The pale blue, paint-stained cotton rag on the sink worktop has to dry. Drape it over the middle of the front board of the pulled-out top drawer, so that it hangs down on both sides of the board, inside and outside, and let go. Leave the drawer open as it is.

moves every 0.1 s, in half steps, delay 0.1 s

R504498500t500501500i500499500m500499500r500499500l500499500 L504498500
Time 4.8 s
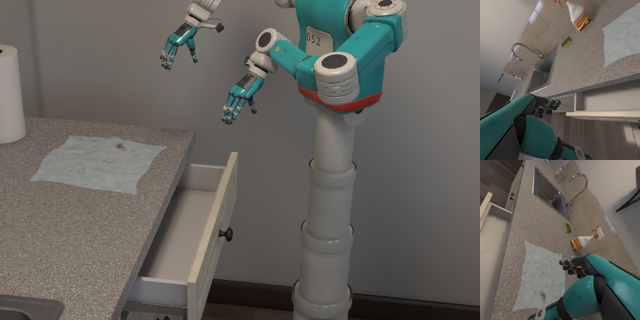C527 R470665699500600500420500440063t510492581i514569582m503570583r492570580l481569568e501609757 L504673644500600500580500560064t510508581i514431582m503430583r492430580l481431568e552639613

R500508498500504500500t500512501i500488501m500488500r500488500l500491504 L508502494
R492522496498512500500t500513501i500487501 L517508487
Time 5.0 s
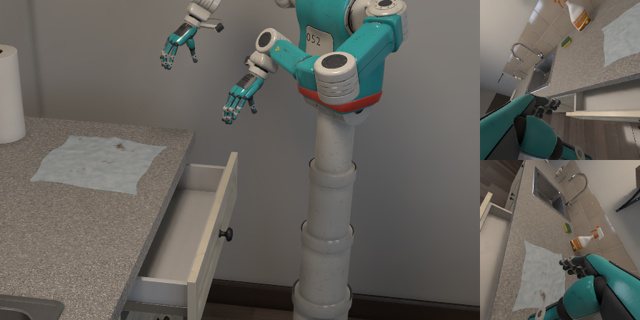C527 R469666699501600500420501441062t510495582i514566583m503567583r492567581l481566569e501610757 L505673644500600500580500560064t510508581i514431582m503430583r492430580l481431568e552639613

R481538491496520502500t500511500m500489500r500489500l500492503 L527514476
R471552486494528502500t500508500i500498500m500499500r500496500 L536520468
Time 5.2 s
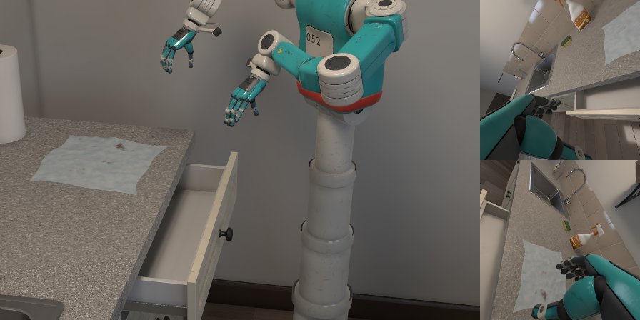C527 R467669698500600499416500446044t510504582i514557583m503558583r492558580l481560571e499618757 L507675642500600500580500560064t510508581i514431582m503430583r492430580l481431568e555639611

R467562486494532502500t502527494i500487498m500493499r500497500l500497501 L542524460
R467566486494534500500t501511499i500495500m500496500r500499500 L549528457
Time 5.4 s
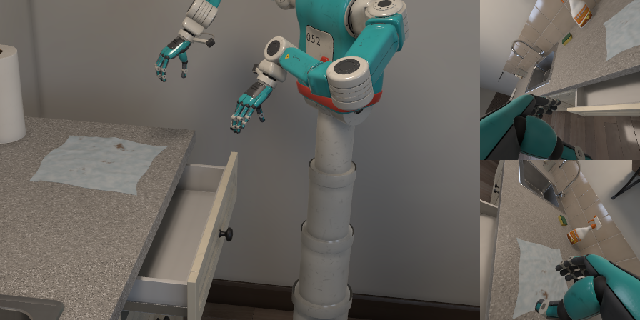C527 R463676696500600496410498457035t510512582i514555583m503557583r492557580l481558572e499635756 L511677638500600500580500560064t510508581i514431582m503430583r492430580l481431568e561640608

R467566482494534502500t500495500i500501500m500498500 L551530453
R465566480494536502500t499485502 L551530453
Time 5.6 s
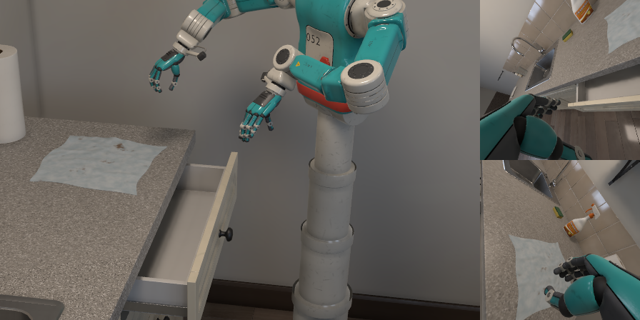C527 R459683694499600494405497468025t511518581i514551583m503554583r492556580l481557572e500646751 L516681633500600500580500560064t510508581i514431582m503430583r492430580l481431568e569641606

R465568480494536502500 L551530453
R465568482492534502500 L551530453
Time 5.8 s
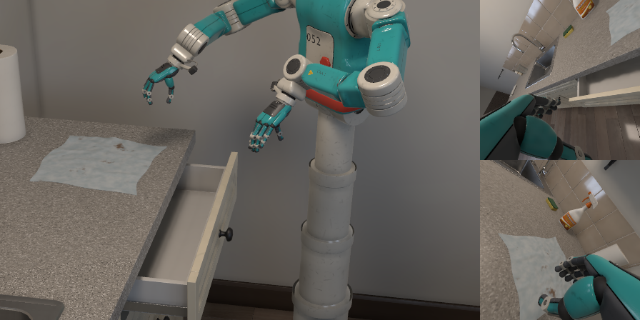C527 R455691692498600492402497481037t510508582i514555583m503555583r492556580l481557572e500654746 L521684628500600500580500560064t510508581i514431582m503430583r492430580l481431568e576641605

R465566482492534502500 L551530453
R463566482494534502500 L549530453
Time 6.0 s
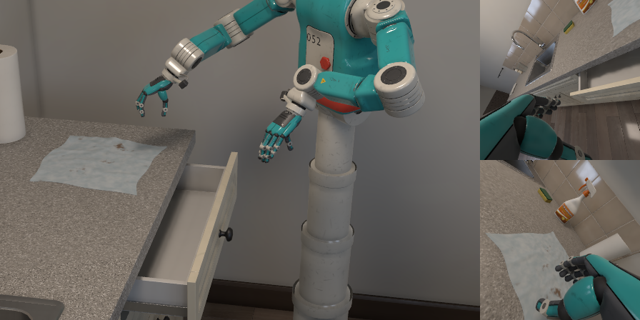C527 R451698690497599490400496494039t510507582i514556583m503555583r492556580l481557572e501660740 L526687623500600500580500560064t510508581i514431582m503430583r492430580l481431568e584640604

R465564484494534502500 L547528457
R467562484494532502500 L540524462
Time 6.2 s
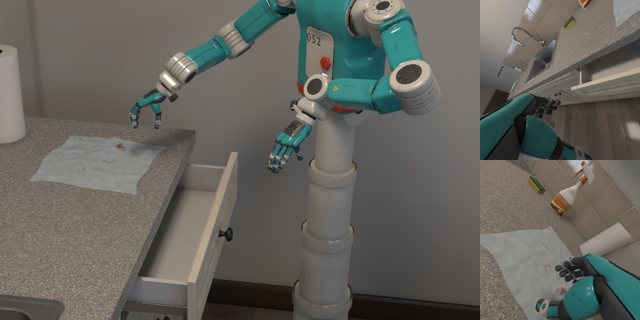C527 R448703688496599489400496503039t510507582i514556583m503555583r492556580l481557572e501662736 L530689619500600500580500560064t510508581i514431582m503430583r492430580l481431568e588639604

R473552488494526502500 L532518472
R481540491496520500500 L523514479
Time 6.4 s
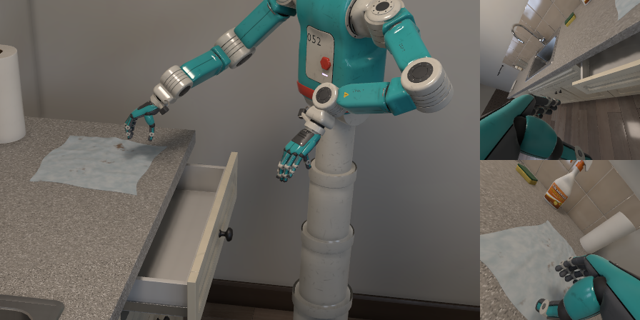C527 R443711686493599487401496516039t510507582i514556583m503555583r492556580l481557572e501666726 L534692615500600500580500560064t510508581i514431582m503430583r492430580l481431568e595637605

R488524497498512500500 L515508489
hold
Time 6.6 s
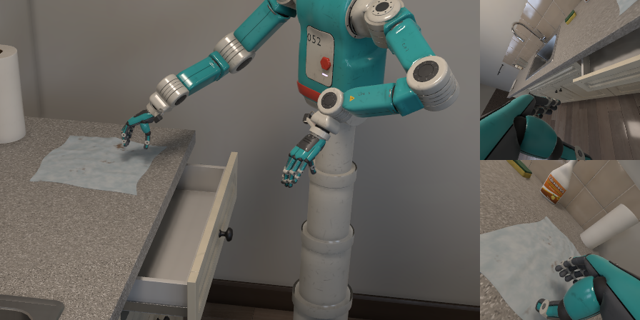C527 R442714685493599486402496521039t510507582i514556583m503555583r492556580l481557572e501666722 L536693613500600500580500560064t510508581i514431582m503430583r492430580l481431568e597637605

R502500502500502500500 L504500502
hold
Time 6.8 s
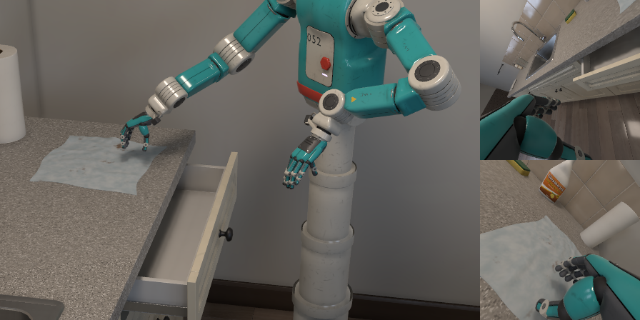C527 R442714685493599486402496522039t510507582i514556583m503555583r492556580l481557572e501666722 L536694613500600500580500560064t510508581i514431582m503430583r492430580l481431568e597637606

R502498502
L500498502
hold
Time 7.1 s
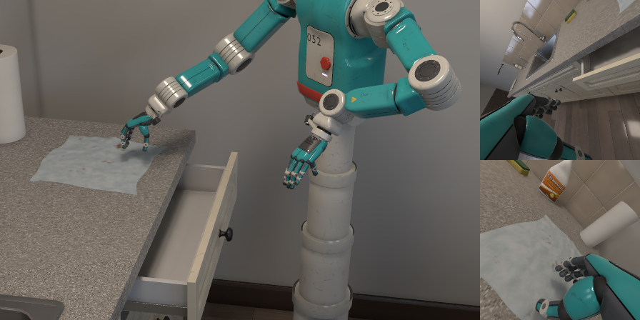C527 R442714685493599487403496522039t510507582i514556583m503555583r492556580l481557572e501666721 L536694613500600500580500560064t510508581i514431582m503430583r492430580l481431568e597637606

R504498504
hold
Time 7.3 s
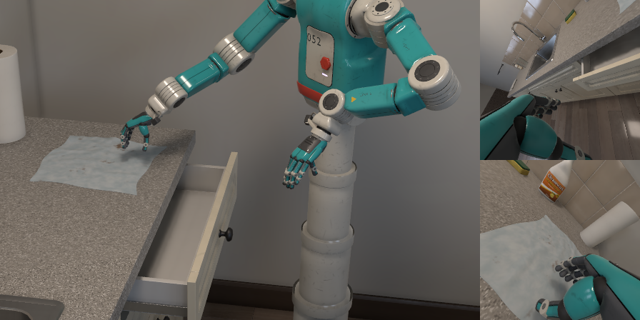C527 R442714685493599487403496522039t510507582i514556583m503555583r492556580l481557572e501666721 L536694613500600500580500560064t510508581i514431582m503430583r492430580l481431568e597637606

hold
R502496502
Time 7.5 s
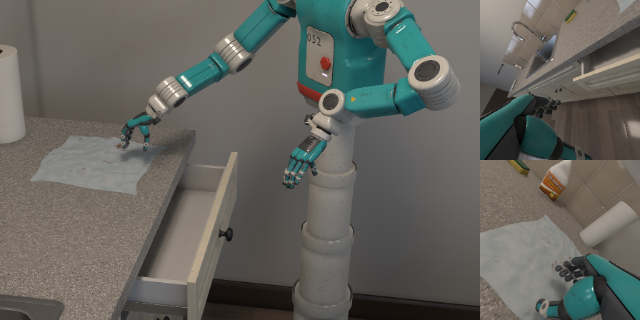C527 R442714686493599487403496522039t510507582i514556583m503555583r492556580l481557572e501666722 L536694613500600500580500560064t510508581i514431582m503430583r492430580l481431568e597637606

hold
R502498502
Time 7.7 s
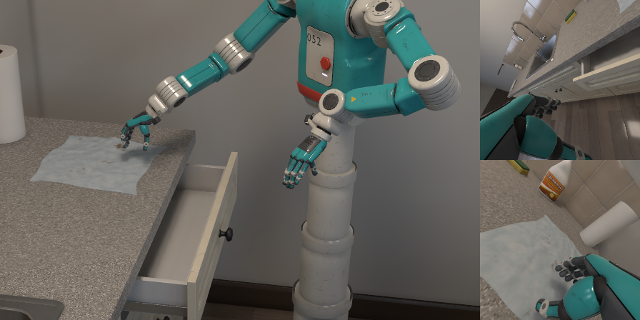C527 R442714686493599487403496522039t510507582i514556583m503555583r492556580l481557572e501666722 L536694613500600500580500560064t510508581i514431582m503430583r492430580l481431568e597637606

R502500502 L502500502
R502508502e511520487 L502508502e506524506
R502518500e524542473 L500518502e517552515
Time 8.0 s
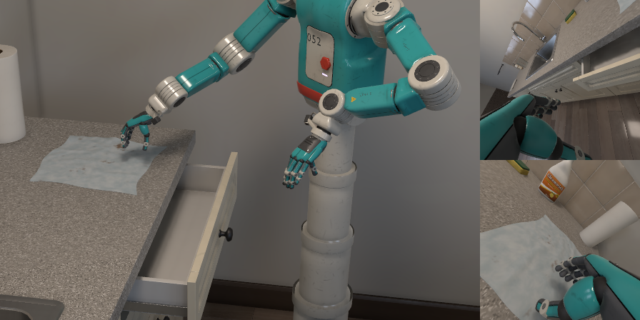C527 R442714686493599487402496522039t510507582i514556583m503555583r492556580l481557572e502667721 L536694613500600500580500560064t510508581i514431582m503430583r492430580l481431568e597639606

R504520502e528546466 L502522502e521562519
R504512502e526532465 L504514502e517550519
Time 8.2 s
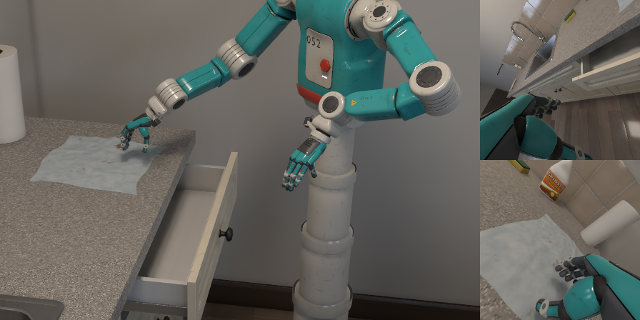C527 R442717686493599486402496522039t510507582i514556583m503555583r492556580l481557572e505673718 L536696613500600500580500560064t510508581i514431582m503430583r492430580l481431568e599645608

Re515514475 Le511526513
L502498500
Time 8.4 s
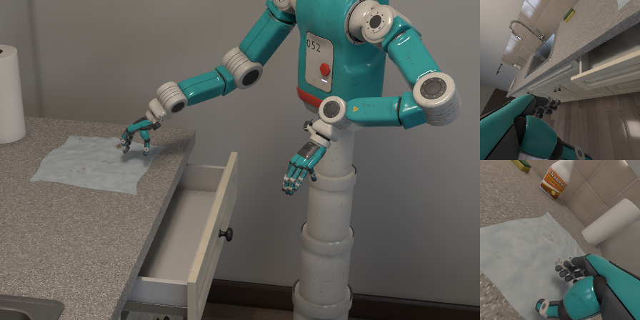C527 R442718686493599486402496522039t510507582i514556583m503555583r492556580l481557572e507675716 L536698613500600500580500560064t510508581i514431582m503430583r492430580l481431568e601648609

hold
hold
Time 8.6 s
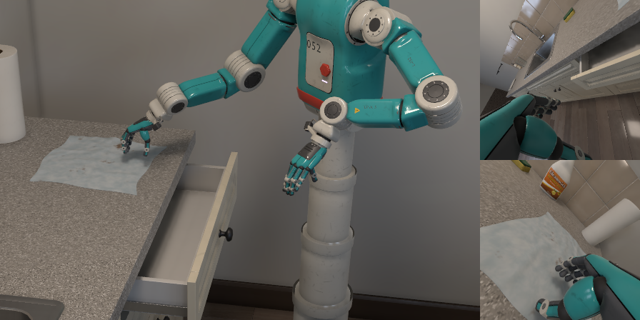C527 R442718686493599486402496522039t510507582i514556583m503555583r492556580l481557572e508675715 L536697613500600500580500560064t510508581i514431582m503430583r492430580l481431568e601648610

hold
R500512502500498502500
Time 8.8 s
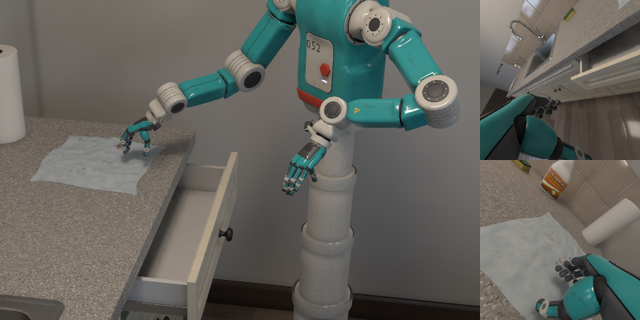C527 R442718686493599486402496522039t510507582i514556583m503555583r492556580l481557572e507675715 L536697613500600500580500560064t510508581i514431582m503430583r492430580l481431568e601648610

R498526502500494502500
R498530502
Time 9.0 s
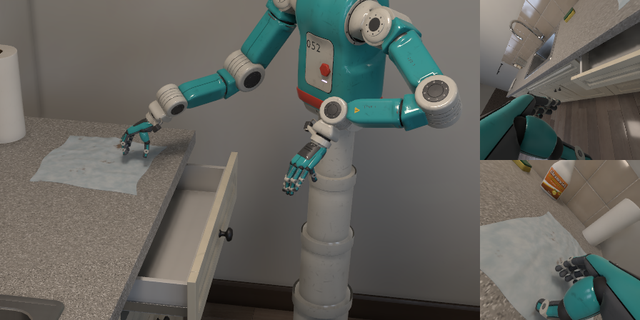C527 R441720685492599486402495520039t510507582i514556583m503555583r492556580l481557572e507674715 L536697613500600500580500560064t510508581i514431582m503430583r492430580l481431568e601648610

R500526502500496500500
R500522500
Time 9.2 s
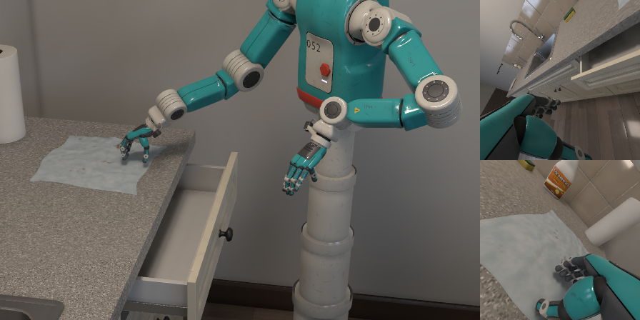C527 R441723685493599486402495519039t510507582i514556583m503555583r492556580l481557572e506674714 L536697613500600500580500560064t510508581i514431582m503430583r492430580l481431568e601648610

R502520502
hold
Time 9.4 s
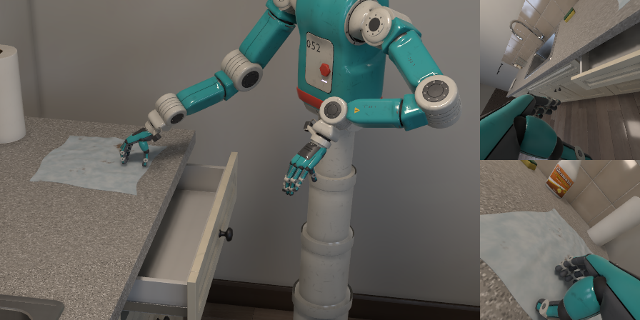C527 R441726685493599486402495518039t510507582i514556583m503555583r492556580l481557572e506673712 L536697613500600500580500560064t510508581i514431582m503430583r492430580l481431568e601648610

R502502502
hold
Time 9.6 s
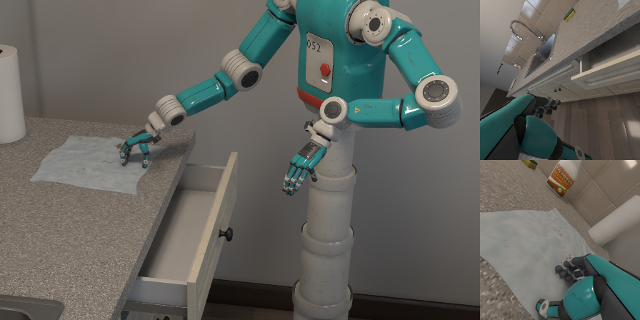C527 R441726685493599486402495518039t510507582i514556583m503555583r492556580l481557572e506673712 L536697613500600500580500560064t510508581i514431582m503430583r492430580l481431568e601648610

hold
R502500502t500506500i500496500m500495500r500495500l501496500
hold
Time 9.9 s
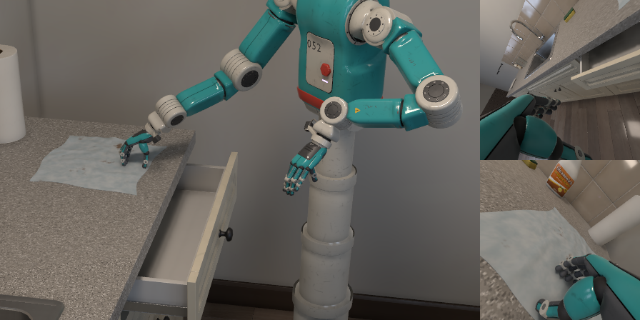C527 R441726685493599486402496518039t510506582i514556583m503555583r492556580l481557572e505673712 L536697613500600500580500560064t510508581i514431582m503430583r492430580l481431568e601648610

Rm500495500r500495500
Rt500505500i500495500m500495500r500495500l500497500
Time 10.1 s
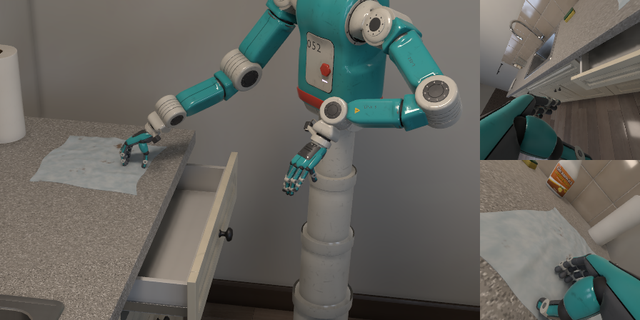C527 R441726685493599486402496518034t510509582i514553583m503552583r492553580l482554572e505673712 L536697613500600500580500560064t510508581i514431582m503430583r492430580l481431568e601648610

Rt500504500i500494500m500495500r500495500l500497500
Rt500504500i500494500m500495500r500495500l500497500
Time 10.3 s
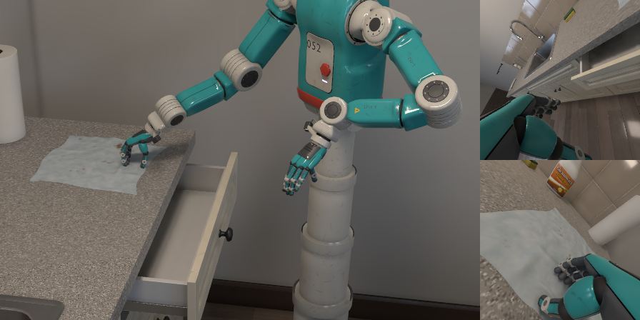C527 R441726685493599486402495518029t510511582i514551583m503550583r492550580l482553572e505673712 L536697613500600500580500560064t510508581i514431582m503430583r492430580l481431568e601648610

Rt500504500i500493500m500495500r500494500l500497500
Rt500504500i500493500m500495500r500495500l500497500
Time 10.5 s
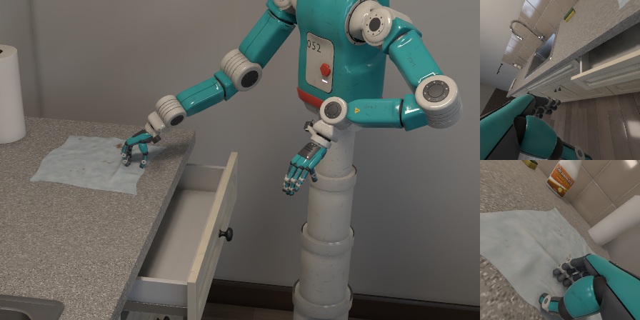C527 R441726685493599486402495518024t510513582i514547583m503546583r492547580l482550572e505673712 L536697613500600500580500560064t510508581i514431582m503430583r492430580l481431568e601648610

Rt500504500i500493500m500495500r500494500l500496500
Rt500505500i500493500m500495500r500494500
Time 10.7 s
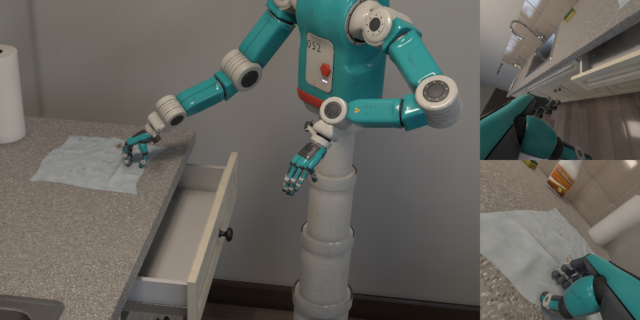C527 R441726685493599486402495518018t510515582i514543583m503543583r492544581l482549572e505673712 L536697613500600500580500560064t510508581i514431582m503430583r492430580l481431568e601648610

Rt499505500i500493500m500495500r500494500l500496500
Rt499505500i500493499m500495500r500494500l500495500
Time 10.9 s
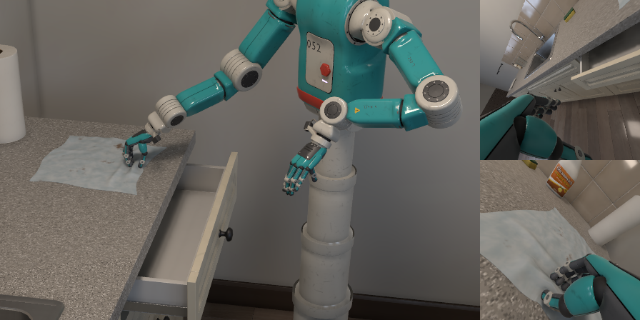C527 R441726685493599486402495518011t511518582i514538584m503540583r492539581l482546572e505673712 L536697613500600500580500560064t510508581i514431582m503430583r492430580l481431568e601648610

Rt499505500i500493498m500495500r500494500l500494500
R504498502t500505500i500494498m500495500r500494500l500494500
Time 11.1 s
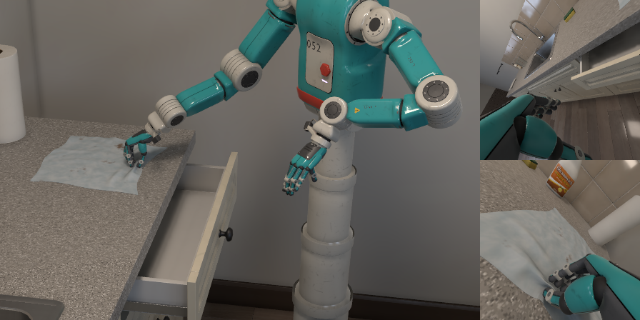C527 R441726685493599486402495518004t510521582i514534583m503536583r492536581l482543572e505673712 L536697613500600500580500560064t510508581i514431582m503430583r492430580l481431568e601648610

Rt500505500m500495500r500494499l500494500
Rt500506500i500497499m500495500r500495499l500494500
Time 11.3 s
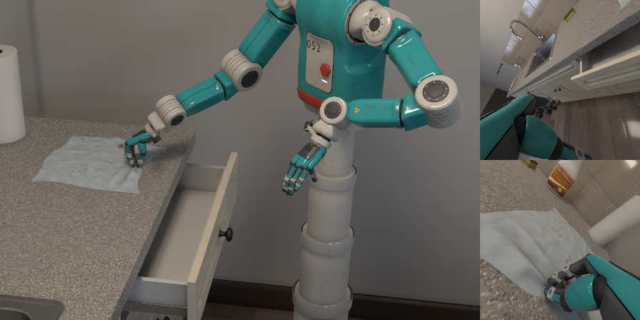C527 R441726685493599486402495518000t510523582i514531582m503534583r492533581l482540573e506673712 L536697613500600500580500560064t510508581i514431582m503430583r492430580l481431568e601648610

Rt500507500m500495500l500494500
Rt500509499l501494500
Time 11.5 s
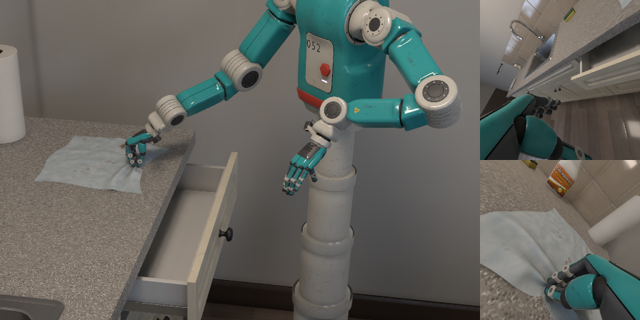C527 R441726685493599486402495518000t510523583i515532582m502532583r492529580l481536573e506673712 L536697613500600500580500560064t510508581i514431582m503430583r492430580l481431568e601648610

R502498502t500510498
R504492502t502521492i498490495m501493496l501497499
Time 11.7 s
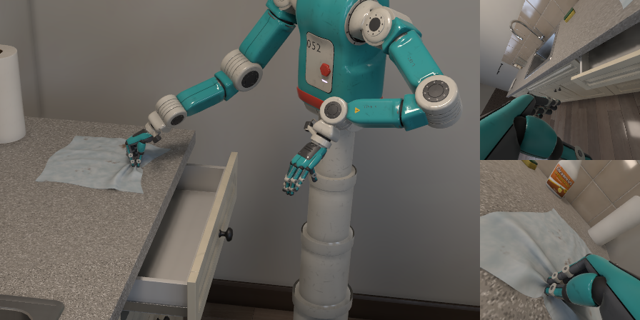C527 R441725685493599486402495518000t509524584i515532582m502531584r492528580l481532573e506673712 L536697613500600500580500560064t510508581i514431582m503430583r492430580l481431568e601648610

R510478503t505535480i496483490m502489493
R522458501t507539474i495480487m502487492
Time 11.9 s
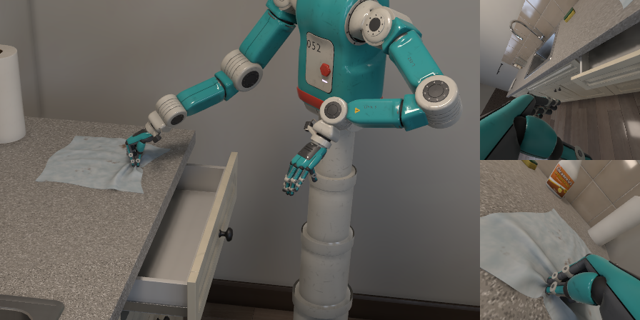C527 R441725685493599486402495518000t509525584i515531582m502531584r492528580l482531573e506674713 L536697613500600500580500560064t510508581i514431582m503430583r492430580l481431568e601648610

R534446498t506536478i497481488m502488492
R540444496t506533481i496483490m502488493
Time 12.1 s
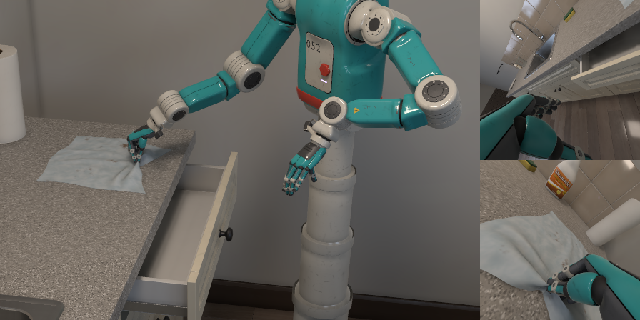C527 R443721685493599486402495518000t509528583i514531582m502532585r492528580l482530572e508675715 L536697613500600500580500560064t510508581i514431582m503430583r492430580l481431568e601648610

R536454498t505531483i496484491
R520474499t505530483
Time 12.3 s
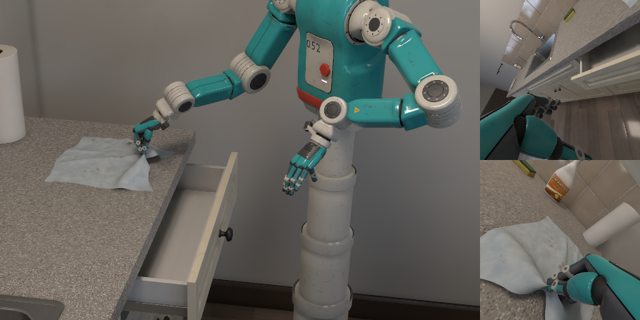C527 R448714684493599486402495518000t509528583i515531582m502532585r492528580l482530572e513678719 L536697613500600500580500560064t510508581i514431582m503430583r492430580l481431568e601648610

R506490500t505529484i496485491
Rt505529485i496486492m502488493
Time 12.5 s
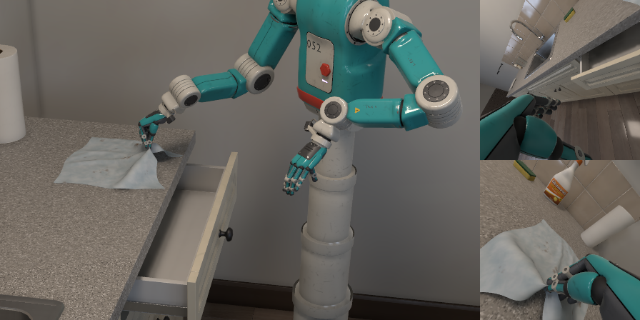C527 R450712684493599486402495518000t509528583i515530582m502532585r492528580l482530572e513678719 L536697613500600500580500560064t510508581i514431582m503430583r492430580l481431568e601648610

Rt504528485
R502500502m502489493
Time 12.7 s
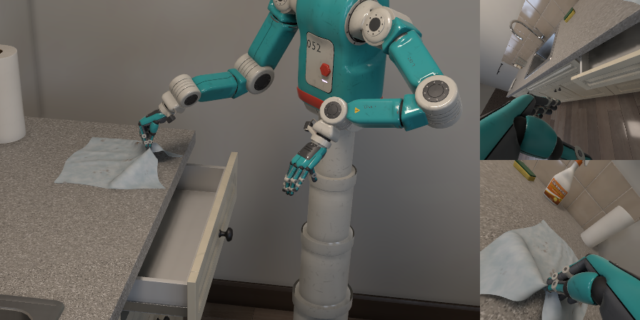C527 R450712684493599486402495518000t509528583i515531582m502533585r492528580l482530572e513678719 L536697613500600500580500560064t510508581i514431582m503430583r492430580l481431568e601648610

Ri496486492
hold
Rt504527486
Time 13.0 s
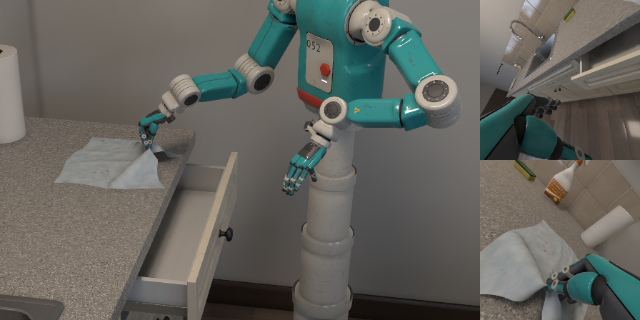C527 R450712684493599486402495518000t509528583i515531582m502533585r492528580l482530572e513678719 L536697613500600500580500560064t510508581i514431582m503430583r492430580l481431568e601648610

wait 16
Re485492513
Re470482528
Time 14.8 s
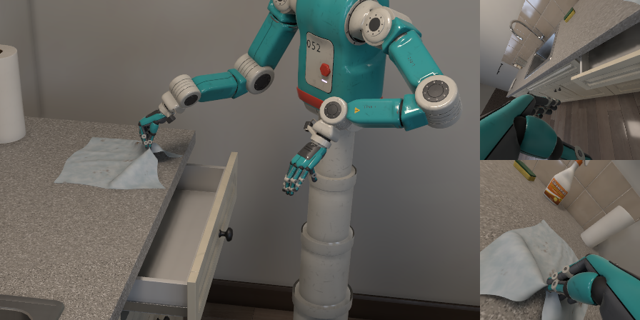C527 R450712684493599486402495518000t509528583i515531582m502533585r492528580l482530572e512677720 L536697613500600500580500560064t510508581i514431582m503430583r492430580l481431568e601648610

R500498502e462476534
R500498502498500500500e460472532
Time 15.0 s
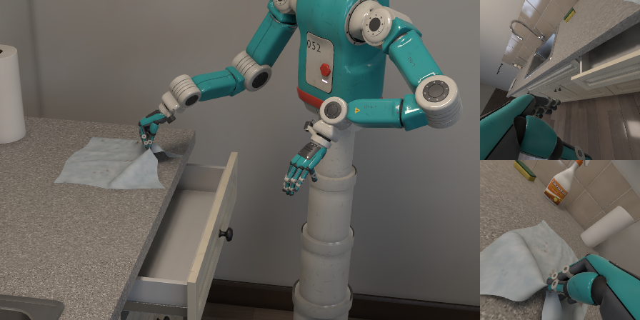C527 R450712684493599486402495518000t509528583i515531582m502533585r492528580l482530572e511676722 L536697613500600500580500560064t510508581i514431582m503430583r492430580l481431568e601648610

Re460468528
Re463466522
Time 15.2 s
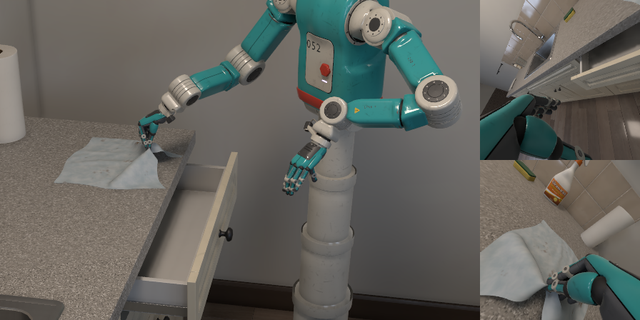C527 R449712684493599486402495518000t509528583i515531582m502533585r492528580l482530572e507673726 L536697613500600500580500560064t510508581i514431582m503430583r492430580l481431568e601648610

Re463466516
Re463466512
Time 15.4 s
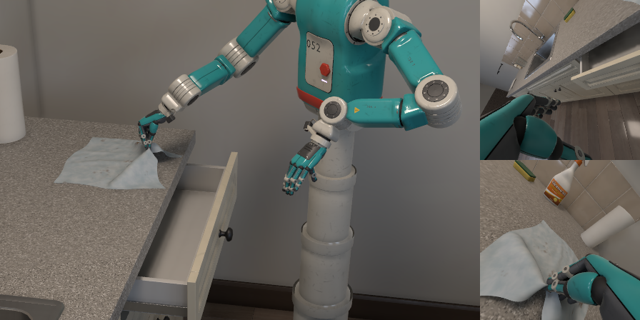C527 R449712684493599486402495518000t509528583i515531582m502533585r492528580l482530572e501668729 L536697613500600500580500560064t510508581i514431582m503430583r492430580l481431568e601648610

Re466466506
R504498500e468466502
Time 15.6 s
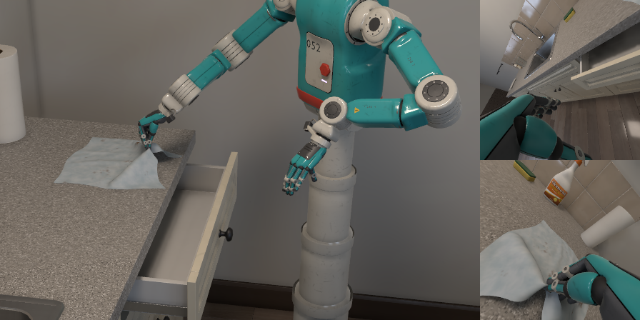C527 R449712684493599486402495518000t509528583i515531582m502533585r492528580l482530572e497664731 L536697613500600500580500560064t510508581i514431582m503430583r492430580l481431568e601648610

R506496496e474470496
R513486481e483484487
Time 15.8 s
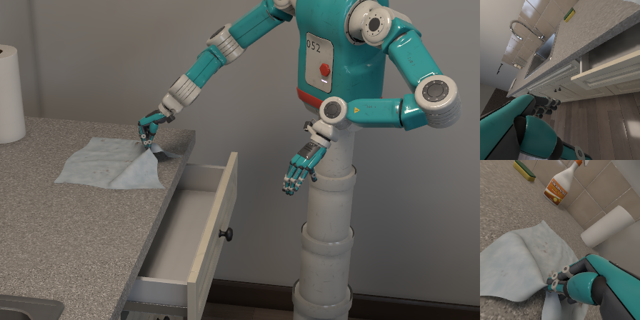C527 R450712684493599486402495518000t509528583i515531582m502533585r492528580l482530572e495661731 L536697613500600500580500560064t510508581i514431582m503430583r492430580l481431568e601648610

R525476457500498500500
R542466436500496500500 L502500502
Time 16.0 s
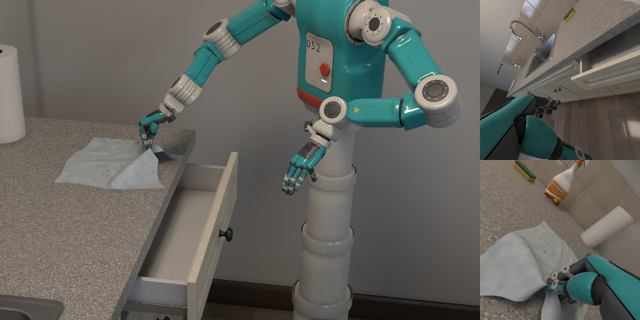C527 R451710681493599486402495518000t509528583i515531582m502533585r492528580l482530572e494661729 L536697613500600500580500560064t510508581i514431582m503430583r492430580l481431568e601648610

R556462427
R574468432500496500500
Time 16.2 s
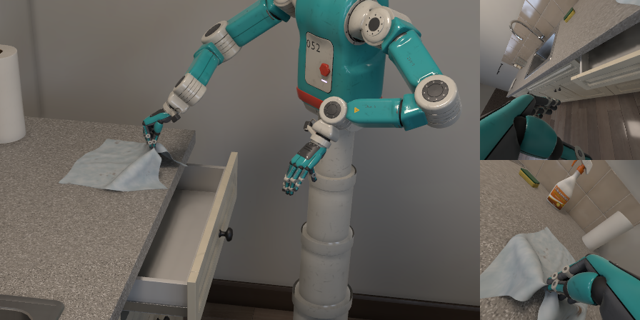C527 R456707674493599486402495517000t509528583i515531582m502533585r492528580l482530572e494662725 L536697613500600500580500560064t510508581i514431582m503430583r492430580l481431568e601648610

R589476443
R601488458e516522467
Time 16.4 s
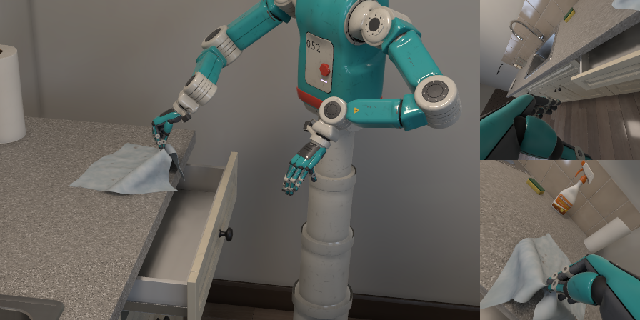C527 R464704667493599486401495516000t509528583i515531582m502533585r492528580l482530572e495664721 L536697613500600500580500560064t510508581i514431582m503430583r492430580l481431568e601648610

R604496470e520524469
R606502476500498500500e528528468
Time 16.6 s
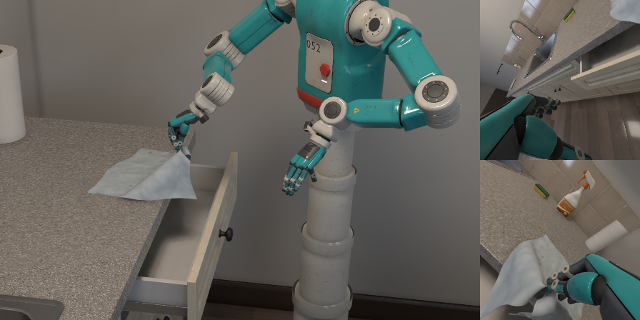C527 R472703664493599486401495515000t509528583i515531582m502533585r492528580l482530572e496665719 L536697613500600500580500560064t510508581i514431582m503430583r492430580l481431568e601648610

R605508478e534530466
R599522482
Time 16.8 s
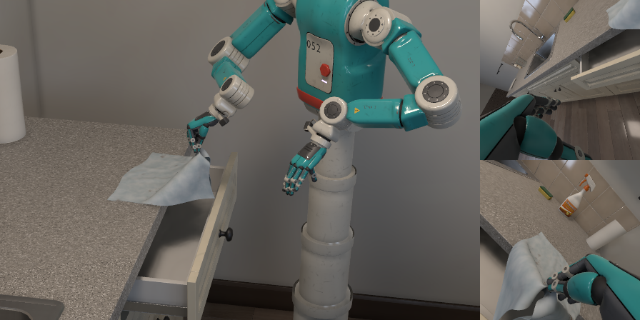C527 R486703660493599486401495515000t509528583i515531582m502533585r492528580l482530572e501670714 L536697613500600500580500560064t510508581i514431582m503430583r492430580l481431568e601648610

R587538485
R571560490
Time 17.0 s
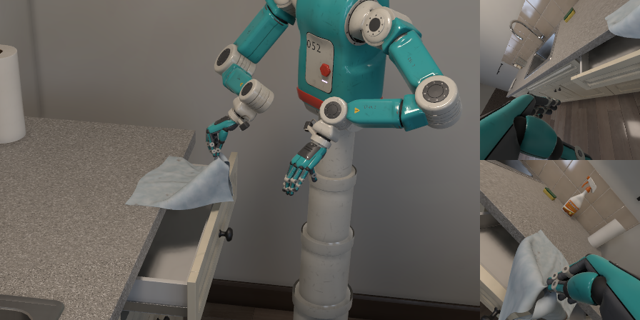C527 R496706658493599486401495515000t509528583i515531582m502533585r492528580l482530572e506673711 L536697613500600500580500560064t510508581i514431582m503430583r492430580l481431568e601648610

R554574493
R542582496
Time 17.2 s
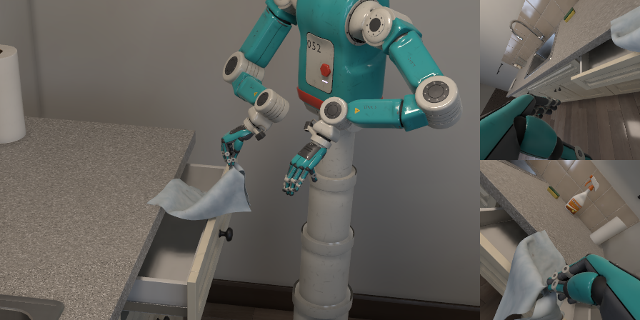C527 R501711657493599486401495515000t509528583i515531582m502533585r492528580l482530572e508675710 L536697613500600500580500560064t510508581i514431582m503430583r492430580l481431568e601648610

R534582498
R526582500e533508476
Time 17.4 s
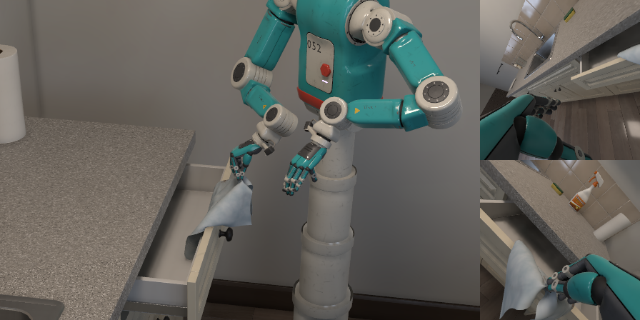C527 R506720656493599486401495515000t509528583i515531582m502533585r492528580l482530572e513677709 L536697613500600500580500560064t510508581i514431582m503430583r492430580l481431568e601648610

R518580501
R508574502
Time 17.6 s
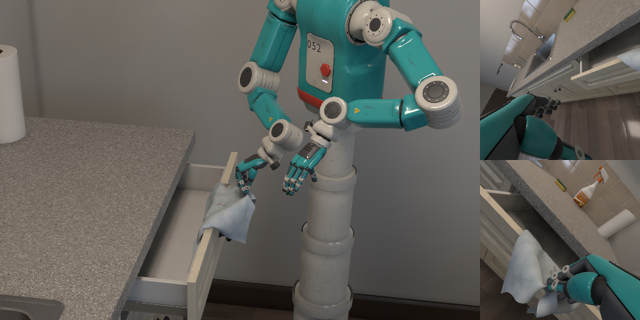C527 R510731656493599486401495515000t509528583i515531582m502533585r492528580l482530572e519678705 L536697613500600500580500560064t510508581i514431582m503430583r492430580l481431568e601648610

R498566504
R494556504
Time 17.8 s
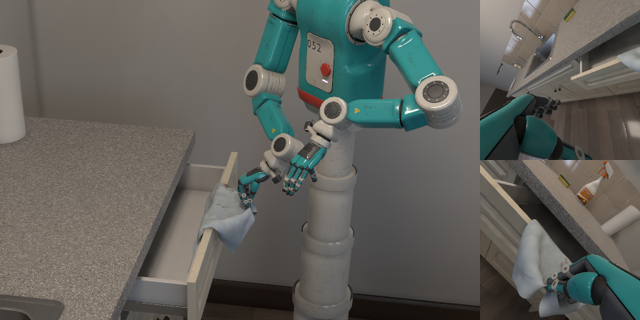C527 R510738656493599486401495515000t509528583i515531582m502533585r492528580l482530572e522679702 L536697613500600500580500560064t510508581i514431582m503430583r492430580l481431568e601648610

R492542506
R494522506
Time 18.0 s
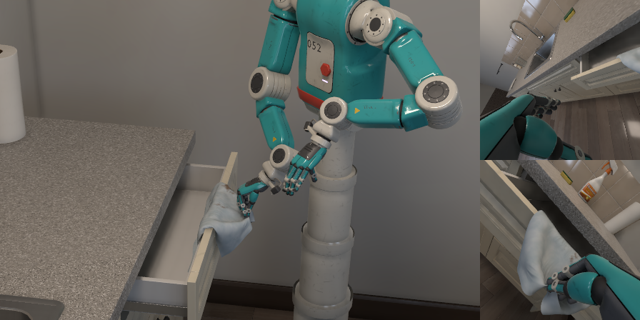C527 R509744656493599486401495515000t509528583i515531582m502533585r492528580l482530572e525678699 L536697613500600500580500560064t510508581i514431582m503430583r492430580l481431568e601648610

hold
hold
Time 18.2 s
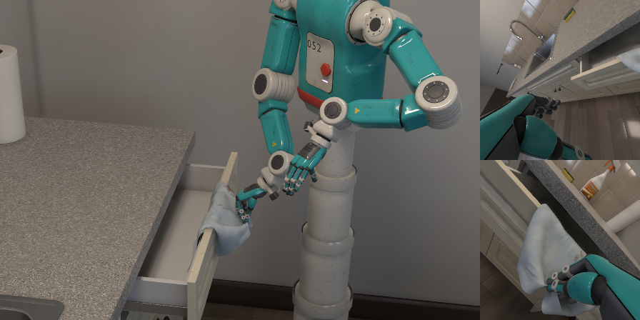C527 R509746656493599486401495515000t509528583i515531582m502533585r492528580l482530572e525678699 L536697613500600500580500560064t510508581i514431582m503430583r492430580l481431568e601648610

hold
hold
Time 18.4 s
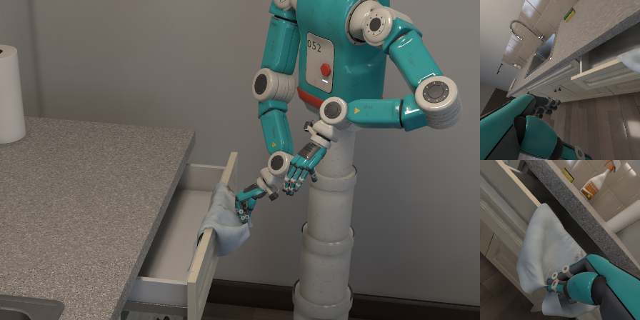C527 R509746656493599486401495515000t509528583i515531582m502533585r492528580l482530572e525678699 L536697613500600500580500560064t510508581i514431582m503430583r492430580l481431568e601648610

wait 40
Rt504525488i497488494m502490495r500502501l499501501
Rt502509497i499501500m500503499r498512503l496509502
Rt501485500i500519502m500521500r498525502l497524501
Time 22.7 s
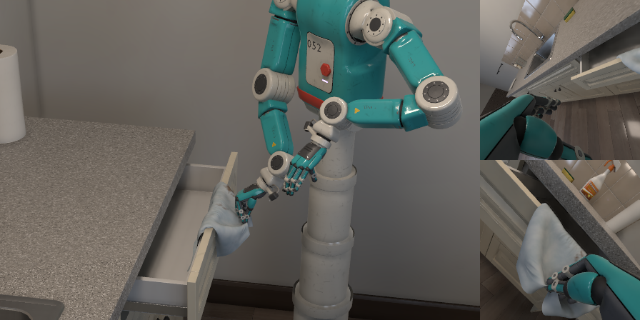C527 R509746656493599486401495515000t509528583i514531582m501533585r491531581l480533573e525678699 L536697613500600500580500560064t510508581i514431582m503430583r492430580l481431568e601648610

Rt501473499i500529501m500527499r499529500l501528498
Rt502469498i500528499m501520498r500521498l502523497
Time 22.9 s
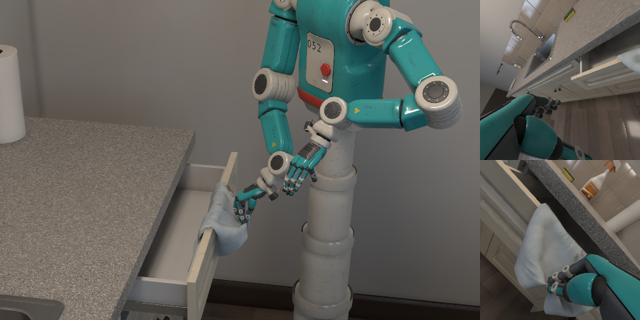C527 R509746656493599486401495515018t509519583i515543585m501549585r490549583l479548574e525678699 L536697613500600500580500560064t510508581i514431582m503430583r492430580l481431568e601648610

Rt501481498i499519497m502513497r502511498l502511498
Rt500493499i499508497r502505499l501506498
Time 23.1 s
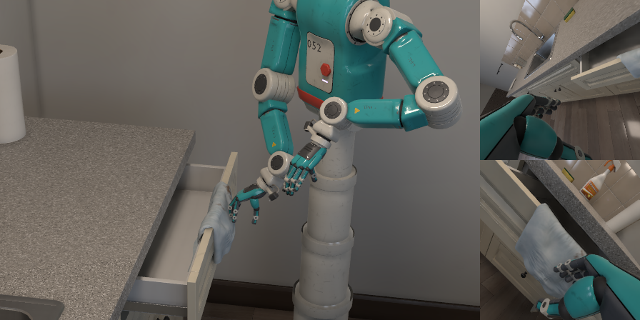C527 R509746656493599486401495515044t510503582i514556585m502557583r490558581l481557573e525678699 L536697613500600500580500560064t510508581i514431582m503430583r492430580l481431568e601648610

Rm501503500l500504498
hold
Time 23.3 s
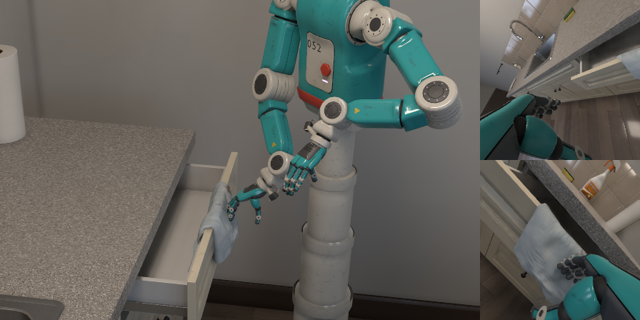C527 R509746656493599486401495515051t510500582i514561582m503561582r491561581l482559572e525678699 L536697613500600500580500560064t510508581i514431582m503430583r492430580l481431568e601648610

hold
R502490506
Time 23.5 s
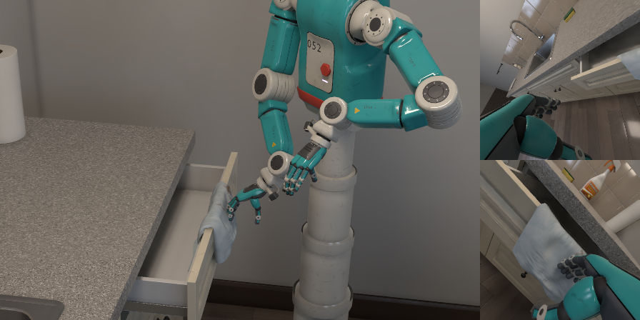C527 R509746656493599486401495515051t510500582i514562582m503561583r492561581l482560572e525678699 L536697613500600500580500560064t510508581i514431582m503430583r492430580l481431568e601648610

R505468510e473502524
R511446521
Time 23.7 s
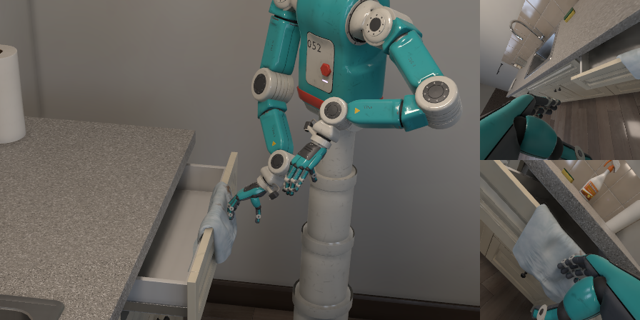C527 R509743657493599486401495515051t510500582i513562582m503561583r492561581l482560572e522679701 L536697613500600500580500560064t510508581i514431582m503430583r492430580l481431568e601648610

R512430535
R511424553
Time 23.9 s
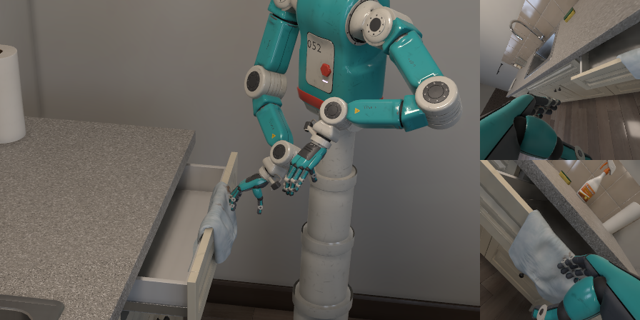C527 R510736660493599486401495515051t510500582i513562582m503561583r492562581l482560572e518679708 L536697613500600500580500560064t510508581i514431582m503430583r492430580l481431568e601648610

R508424571
R503426582e461482580
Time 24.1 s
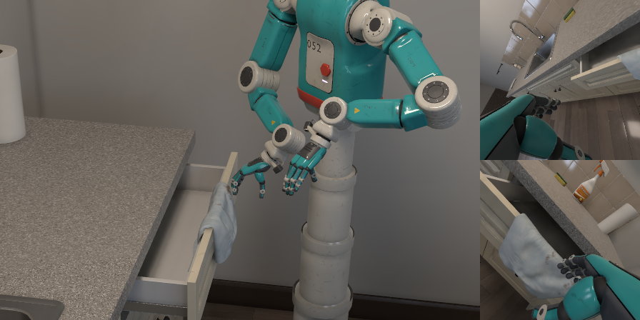C527 R511730665493599486401495515051t510500582i513562582m503561583r492562581l482560572e516679712 L536697613500600500580500560064t510508581i514431582m503430583r492430580l481431568e601648610

R501428586e463476578
R499436580e470472570
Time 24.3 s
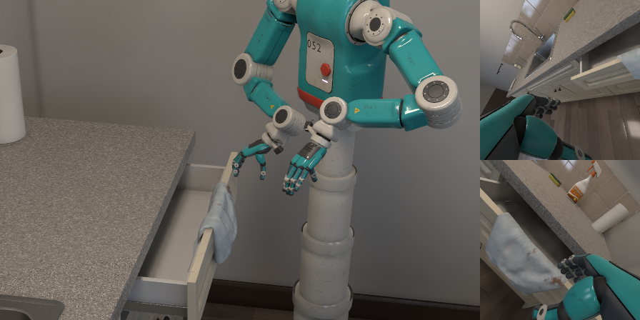C527 R511722673493599486401495515051t510500582i513562582m503561583r492562581l482560572e512677721 L536697613500600500580500560064t510508581i514431582m503430583r492430580l481431568e601648610

R500450562
R502466542
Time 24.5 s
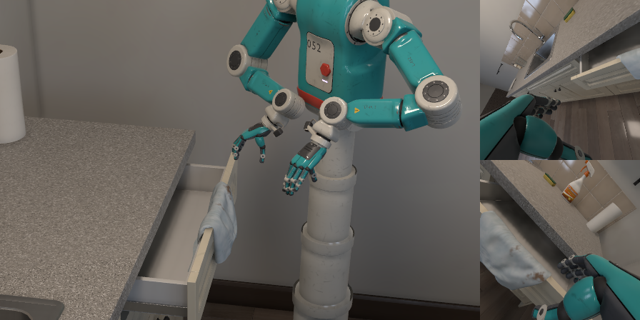C527 R511715683493599486401495515051t510500582i513562582m503561583r492562581l482560572e508673731 L536697613500600500580500560064t510508581i514431582m503430583r492430580l481431568e601648610

R501484520500500502500
hold
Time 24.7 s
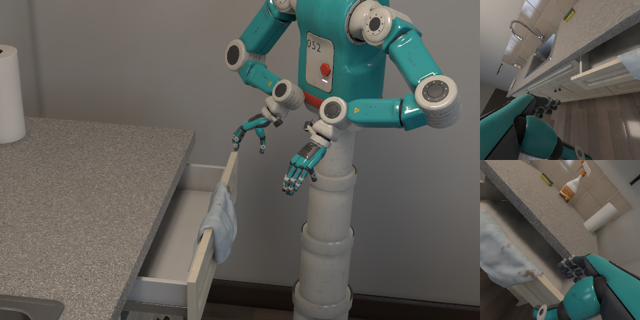C527 R511713685493599486401495515051t510500582i513562582m503561583r492562581l482560572e508672733 L536697613500600500580500560064t510508581i514431582m503430583r492430580l481431568e601648610

R502500500
hold
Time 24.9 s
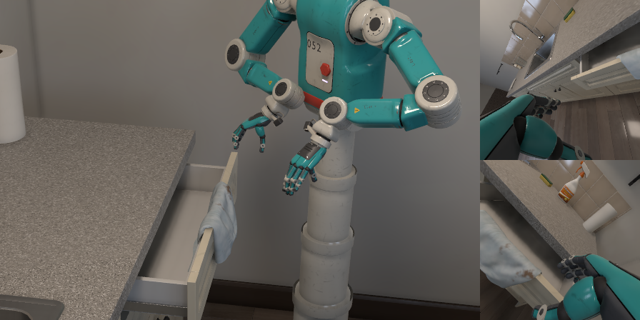C527 R511713685492599486401494515051t510500582i513562582m503561583r492562581l482560572e508672733 L536697613500600500580500560064t510508581i514431582m503430583r492430580l481431568e601648610

hold
hold
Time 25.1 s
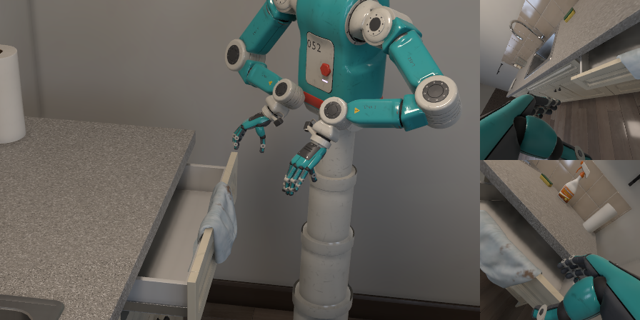C527 R511713685492599486401494515051t510500582i513562582m503561583r492562581l482560572e508672733 L536697613500600500580500560064t510508581i514431582m503430583r492430580l481431568e601648610

hold
hold
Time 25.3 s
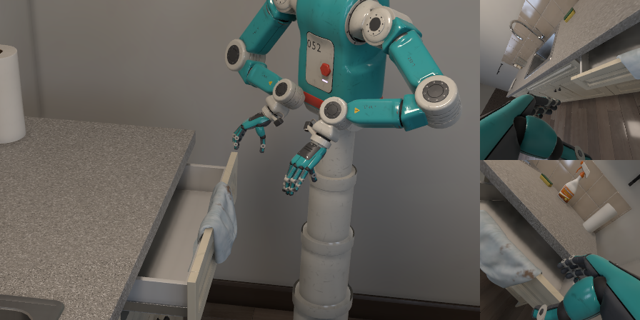C527 R511713685492599486401494515051t510500582i513562582m503561583r492562581l482560572e508672733 L536697613500600500580500560064t510508581i514431582m503430583r492430580l481431568e601648610

hold
R502500502
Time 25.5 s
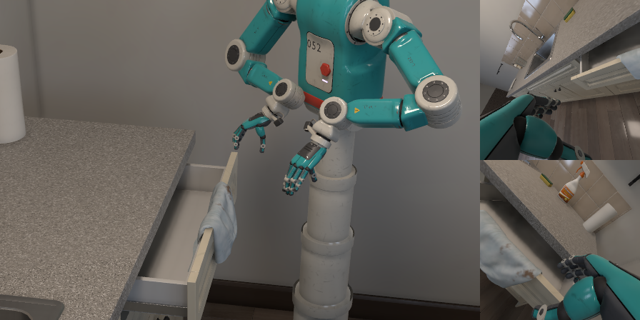C527 R511713685492599486401494515051t510500582i513562582m503561583r492562581l482560572e508672733 L536697613500600500580500560064t510508581i514431582m503430583r492430580l481431568e601648610

hold
hold
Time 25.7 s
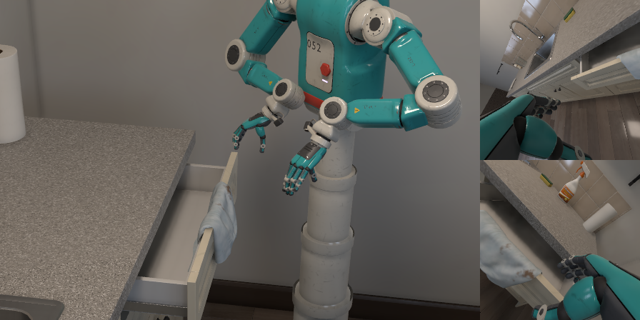C527 R511713685492599486401494515051t510500582i513562582m503561583r492562581l482560572e508672733 L536697613500600500580500560064t510508581i514431582m503430583r492430580l481431568e601648610

done
